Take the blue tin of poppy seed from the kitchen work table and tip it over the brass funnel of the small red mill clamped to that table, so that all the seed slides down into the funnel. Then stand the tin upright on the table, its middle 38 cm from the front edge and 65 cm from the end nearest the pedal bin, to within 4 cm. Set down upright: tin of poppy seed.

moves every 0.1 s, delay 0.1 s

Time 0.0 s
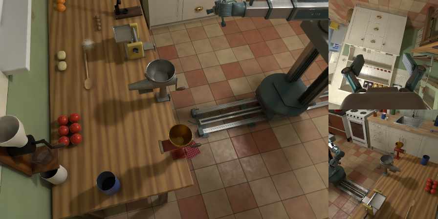C561 R584761574497559581406526477096e611728529

hold
R499500494499500501500
R498499484497501503500
R497497469494501506500
R496495454492502508500
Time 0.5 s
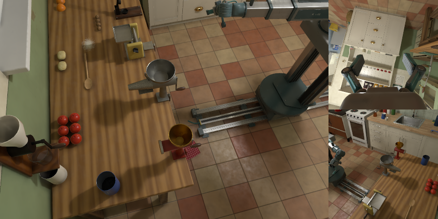C561 R584761570496561579405522477096e611727525

R494494442489503510500
R493493435488504511500
R493494433487504511500
R493494432487504511500
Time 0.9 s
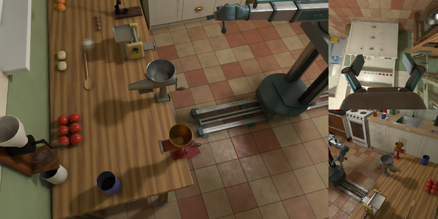C561 R581759548490570571402507479096e612720511

R493494432486504511500
R493494432486504510500
R493493432486505510500
R493493432486505509500
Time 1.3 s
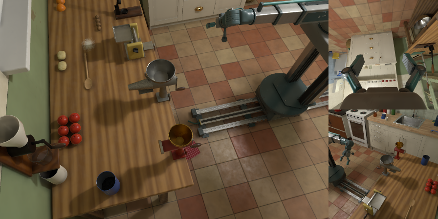C561 R579757524483579559402491484096e612714496

R493493432485505509500
R493493432485505509500
R493493433485506509500
R493494432485506508500
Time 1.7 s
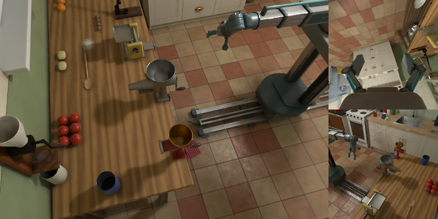C561 R576754503478585548402479492096e612710485

R493494432485506507500
R493493432484506507500
R493493432484506507500
R493493432484506507500
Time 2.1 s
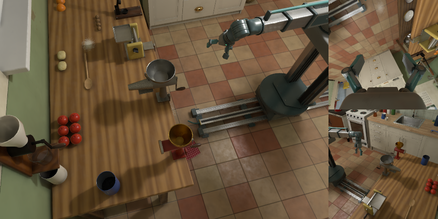C561 R573752479473590534405470504096e611705471

R493493432485506506500
R493493432484506505500
R493493432484507505500
R493493432484507504500
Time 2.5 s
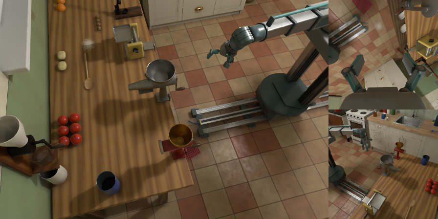C561 R571750455468593519408465518096e611701457

R493492432484507504500
R493492431483506504500
R493492432483506503500
R494493432483506503500
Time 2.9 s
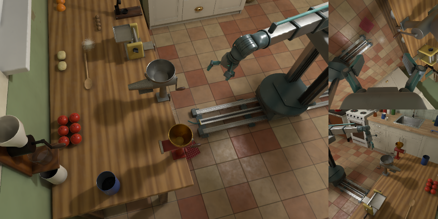C561 R567747428464593502413465534096e609698440

R493493432483506502500
R494493431483506502500
R493492432483506501500
R494492432483506501500
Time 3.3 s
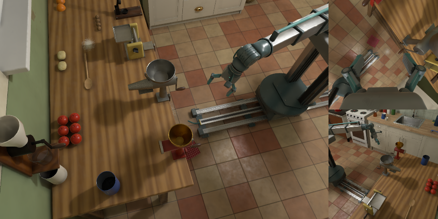C561 R565744404461591486417471547096e607697426

R493492432483506500500
R494492432483506500500
R493492432483506499500
R494492432483506499500
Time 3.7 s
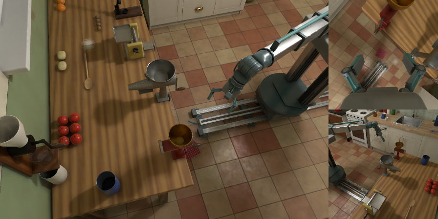C561 R562741380459587471421482558096e605696412

R494492433483505499500
R494493435484505499500
R495494444486504498500
R496495456489503498500
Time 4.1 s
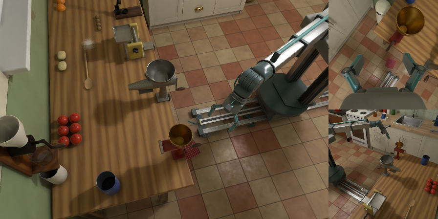C561 R560739360458581459424493565096e603697401

R497497473493502499500
R499498486496501500500
hold
hold
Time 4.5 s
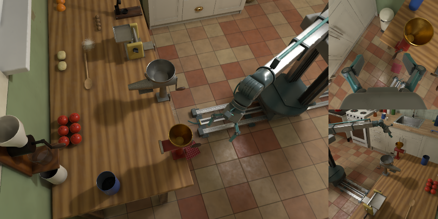C561 R559738350458578454426500567096e601697393

hold
hold
B505500500
B513500500
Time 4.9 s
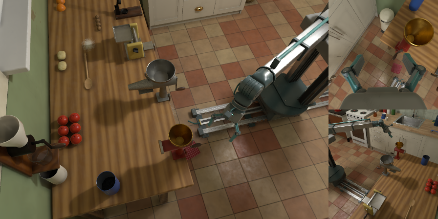C561 R559737350458578453426500567096e601697393

B523500500
B531500500
R499501500 B539500501
B546500501
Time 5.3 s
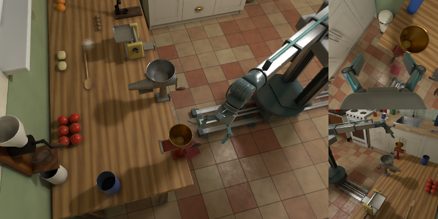C561 R549738348458578453426500567096e593697391

B553500501
B558500500
B563500500
B567500501
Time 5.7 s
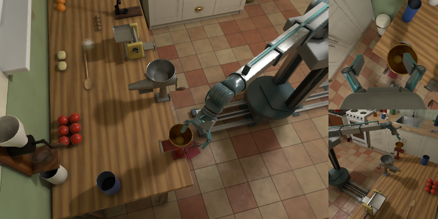C561 R523738342458578453426500567096e565697385

B570500501
B571500501
B572500500
B571500501
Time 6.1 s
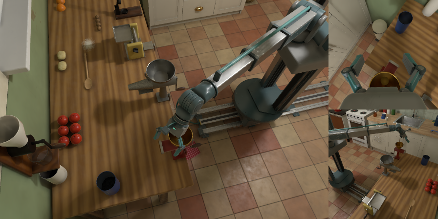C561 R498738335458578453426500567096e544697379

B569499501
B566499501
B562500500
B557500500
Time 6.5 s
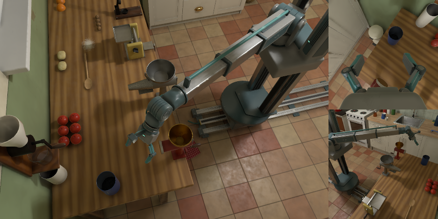C561 R467738327458578453425500567096e509697371

B552500500
B545500501
B537499501
B529500500
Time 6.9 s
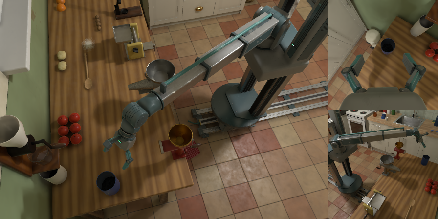C561 R447738322458578453425500566096e490697366

B521500500
B512500500
hold
hold
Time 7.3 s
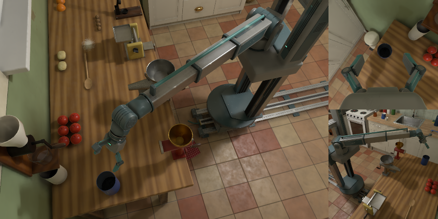C561 R441738321458578453425500566096e484697364

hold
hold
hold
hold
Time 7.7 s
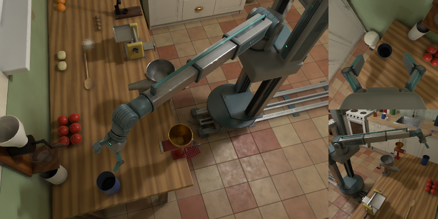C561 R442738321458578453425500566096e484697365

hold
R500507500
R500515500
R499530501
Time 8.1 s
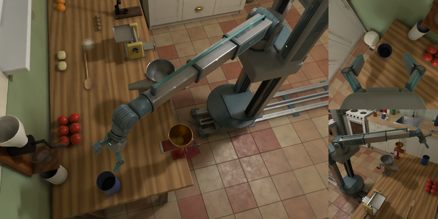C561 R442740321458578453425500566096e484699364

R499542501
R498553503
R497558504
R496557505500501500500
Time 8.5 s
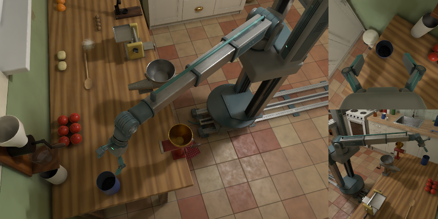C561 R441757322458578453425500566096e484714365

R497552504
R498544502
R500536501
R500526500
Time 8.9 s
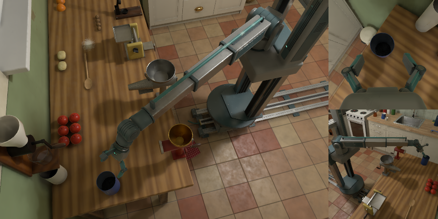C561 R440773323458578453426500567096e483729366

R500518500
R500510500
hold
hold
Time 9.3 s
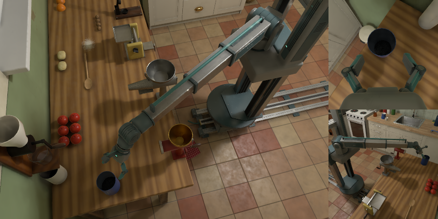C561 R440778323458578453426500567096e483733366

hold
R500509498
R499520495
R494532489
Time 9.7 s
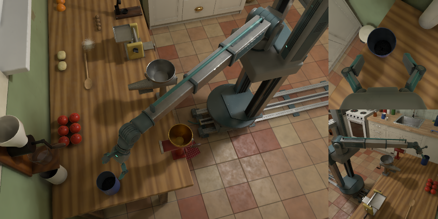C561 R440780323458578453426500567096e483735366

R488538483
R483534478
R482527478
R484517480
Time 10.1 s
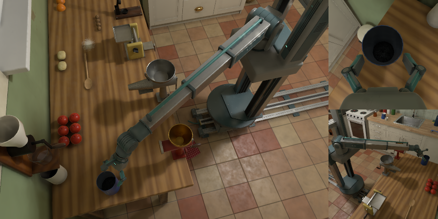C561 R435793316458578453426500567096e478746359

R487510485
R492505491
R496502496
hold
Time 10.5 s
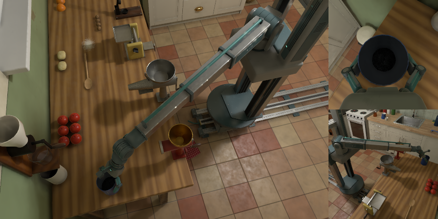C561 R432795312458578453426500567096e475748355

R500500500500500500460
R500500500500500500460
R500500500500500500460
R500500500500500500460
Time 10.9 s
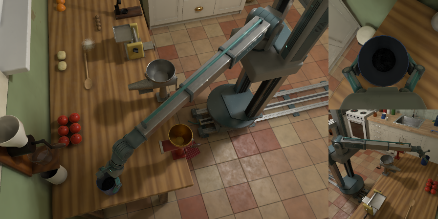C561 R432795312458578453426500567090e474749355

R500500500500500500460
R500500500500500500490
R500500500500500500490
R500500500500500500490
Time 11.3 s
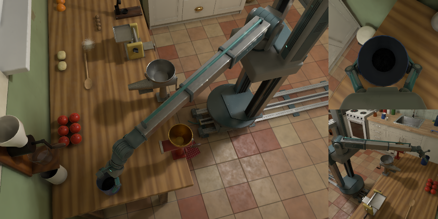C561 R432795312458578453426500567088e474749355

hold
hold
hold
hold
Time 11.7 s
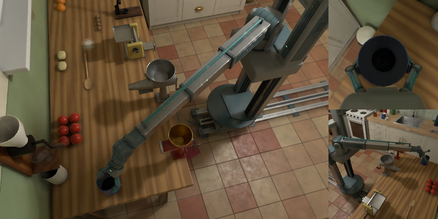C561 R432795312458578453426500567088e474749355

R500494500500500499500
R502486500
R508473501500502496500
R517464503500503492500
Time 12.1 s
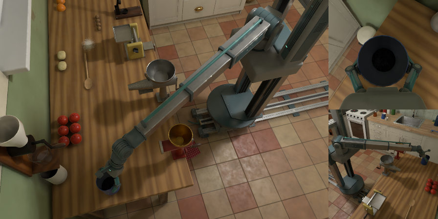C561 R432793312458578454426501567088e474747355

R531458505500504488500
R542459506500505486500
R551461506500506486500
R554464507500506485500
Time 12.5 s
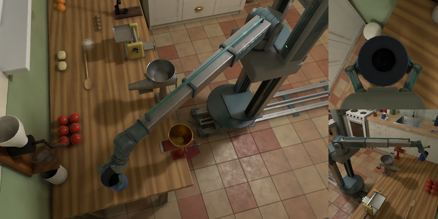C561 R445777314469584456431512572088e482729356

R556466506500506485500
R556466506500505485500
R556467506499505486500
R556467506499505486500
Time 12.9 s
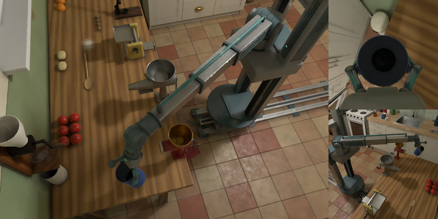C561 R465765315481588457440524576088e493716358

R556467506498506486500
R556466506498506486500
R556466507498506486500
R556466508498505486500
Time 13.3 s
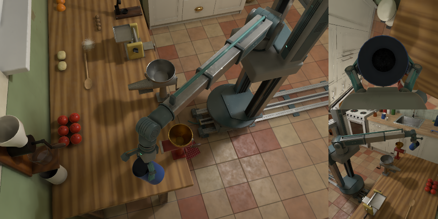C561 R482755317492589456449534579088e503708360

R556466509498505486500
R556467511497505486500
R555469514497506486500
R556472517497505486500
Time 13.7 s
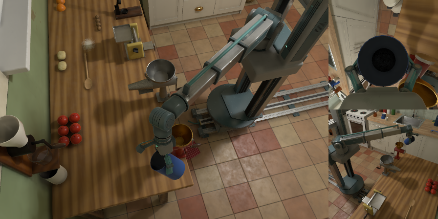C561 R505742321505588453463545581088e518696366

R556476522497505486500
R555481528496504486500
R552489535496504486500
R549497540496504487500
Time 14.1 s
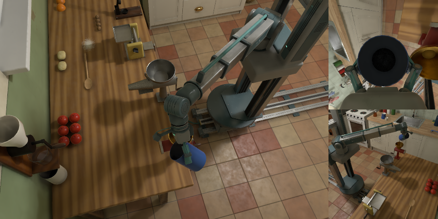C561 R524735330516584448476554581088e531692378

R543507542497503487500
R537513541497503488500
R527515533497502490500
R518513524498501493500
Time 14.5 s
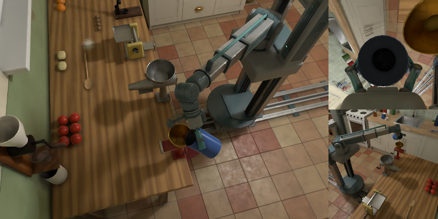C561 R537738342525579445486560579088e538697390

R509508513
hold
hold
R500500500
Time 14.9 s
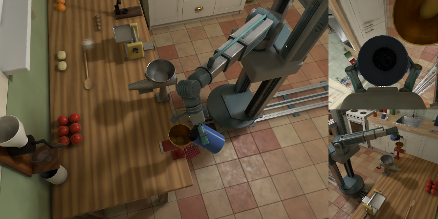C561 R540740347528577443489561578088e541701397

hold
hold
hold
hold
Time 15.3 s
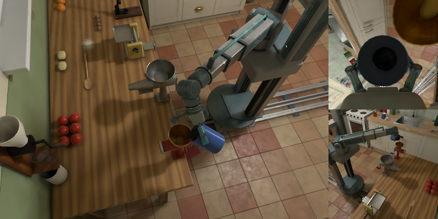C561 R541741347528578444489561578088e541701397

hold
R498498501498500495500
R496496502497500490500
R492495503495500484500
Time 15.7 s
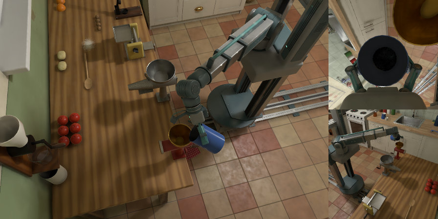C561 R540740347530576443491562578088e540701397

R491494503494500480500
R490494503493500478500
R490494504492500477500
R490495504492500478500
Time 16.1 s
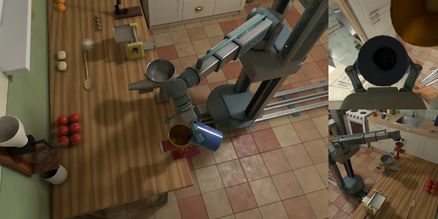C561 R537738348549560437509569572088e527708401

R491495503492500478500
R492495503493500479500
R492496502494500481500
R493497502495500483500
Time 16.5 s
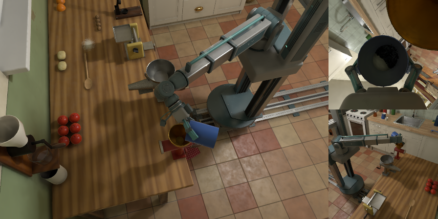C561 R534737349562539432527571565088e518716404

R494498502495500485500
R495498502496500487500
R495498502496500488500
R495497502497500489500
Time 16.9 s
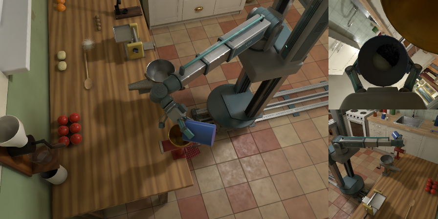C561 R532736350567525430539569561088e513723405

R495497501496500489500
R496498502496500489500
R496498502496500489500
R496498502497500489500
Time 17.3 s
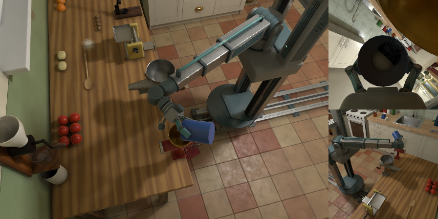C561 R530735350569514429547566558088e511727406

R495498501497500490500
R495498501497500490500
R495497501497500490500
R495497502497500490500
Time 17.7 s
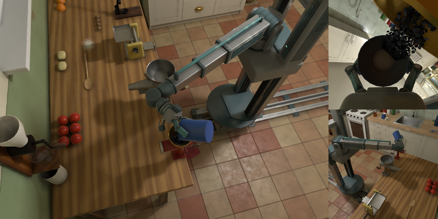C561 R529735351570502429555562556088e509732406

R495497502497500491500
R496498501497500492500
R497498501497500493500
R498498501498500494500
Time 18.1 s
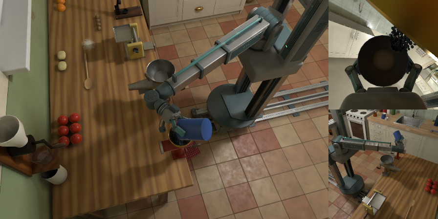C561 R527734352570491429562558553088e507737407

R499498501499500496500
hold
R500500500
hold
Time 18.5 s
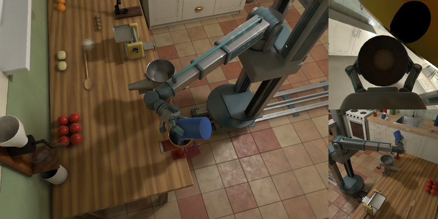C561 R527733352570488429564556553088e507739407

hold
hold
R489498506501500504500
R478496512503500510500
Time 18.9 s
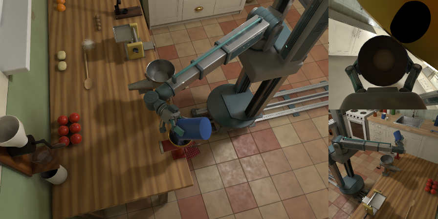C561 R526733352570488429563556553088e506738407

R463495520505500516500
R455495524506500520500
R450496527507499522500
R448497529508499522500
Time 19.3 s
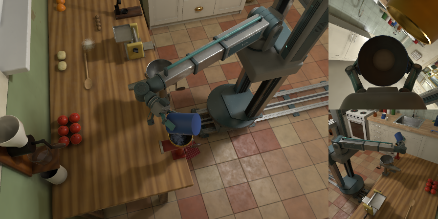C561 R514732359570506429552564557088e497730412

R447500530508500522500
R447502530507500523500
R445504531507500523500
R444506531507500523500
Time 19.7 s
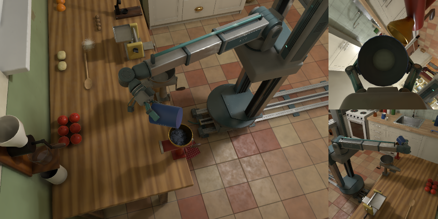C561 R496732369565531431533570563088e482717419

R442508532507500522500
R441510532507500522500
R440512533508500522500
R440513533507500522500
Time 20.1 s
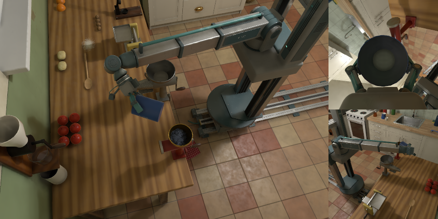C561 R473735383552556436512570570088e466707429

R440514533507500521500
R440516533506500520500
R441518534506500520500
R442520535506500519500
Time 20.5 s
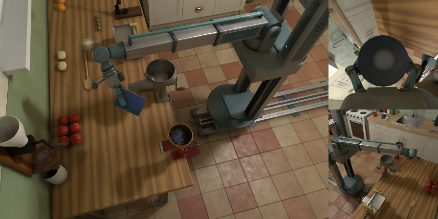C561 R454740393538570440496566575088e457703435

R444522537506500519500
R446524538506500519500
R449526540506500519500
R452528543507500520500
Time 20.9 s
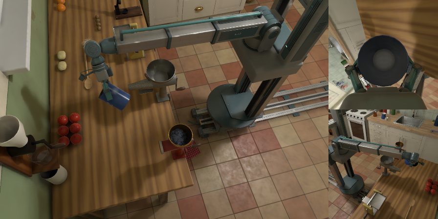C561 R432749408519583447480556580088e445705446

R456531545507500520500
R459533547507500521500
R464534547507500522500
R469536546507500523500
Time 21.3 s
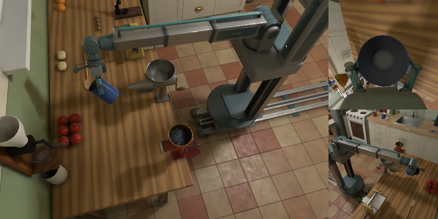C561 R418761425497589454467543584088e443712456

R474537544507500523500
R479537541507500523500
R483538537507500523500
R486538533507500524500
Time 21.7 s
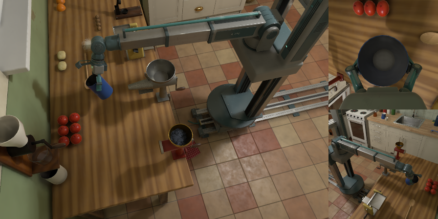C561 R409774440473588462458524587088e449724466

R490541527506500523500
R492541523506500522500
R495538515505500518500
R498532509504500513500
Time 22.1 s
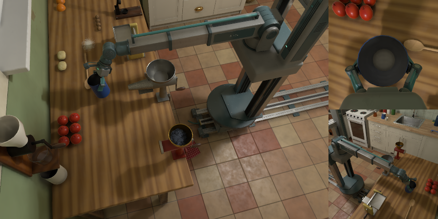C561 R406788448451581468453506588088e459740471

R500524504502500508500
R500517502
R500510501501501502500
R500505500
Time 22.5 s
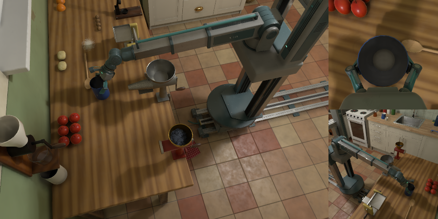C561 R406795449445578470453500588088e462748471

R500502499500500500500
hold
hold
R500502500500500500510
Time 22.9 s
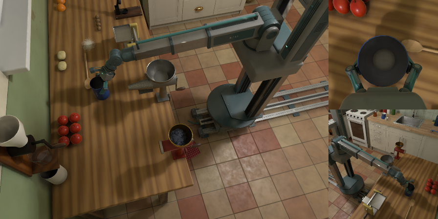C561 R406795449444578470453500588088e462748471

hold
hold
hold
R501499500
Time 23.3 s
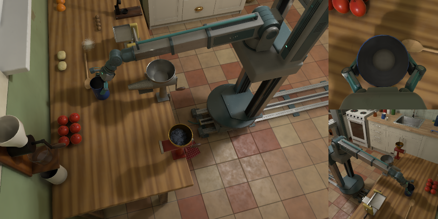C561 R406796449444578470453500588096e462749471

R504496502
R509492504
R516484508
R521475511
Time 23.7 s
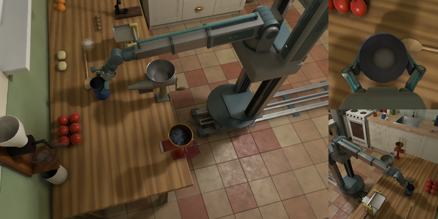C561 R408793451444578470453500588096e465746472

R523463513
R523454513
R519447511
R515446508
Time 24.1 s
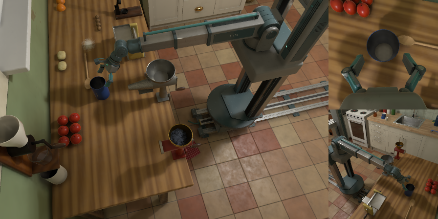C561 R415781455444578470453500588096e471737475

R510454505
R505465503
R502481501
hold
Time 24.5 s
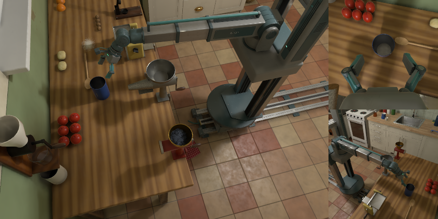C561 R419765456444578471453500588096e475723477

R500498500
hold
hold
hold
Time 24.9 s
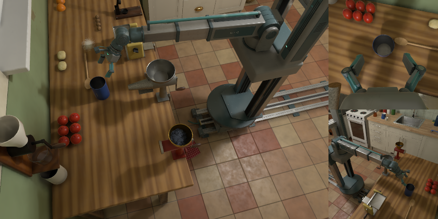C561 R419764456444578470453500588096e475721477

hold
hold
hold
hold
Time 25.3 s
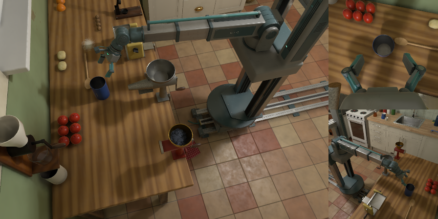C561 R419764456444578470453500588096e475721477

hold
hold
hold
hold
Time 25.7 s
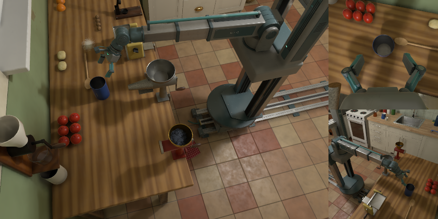C561 R419764456444578470453500588096e475721477

hold
hold
hold
hold
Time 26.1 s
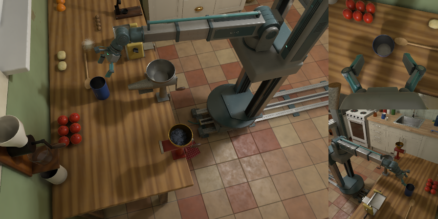C561 R419764456444578470453500588096e475721477

done
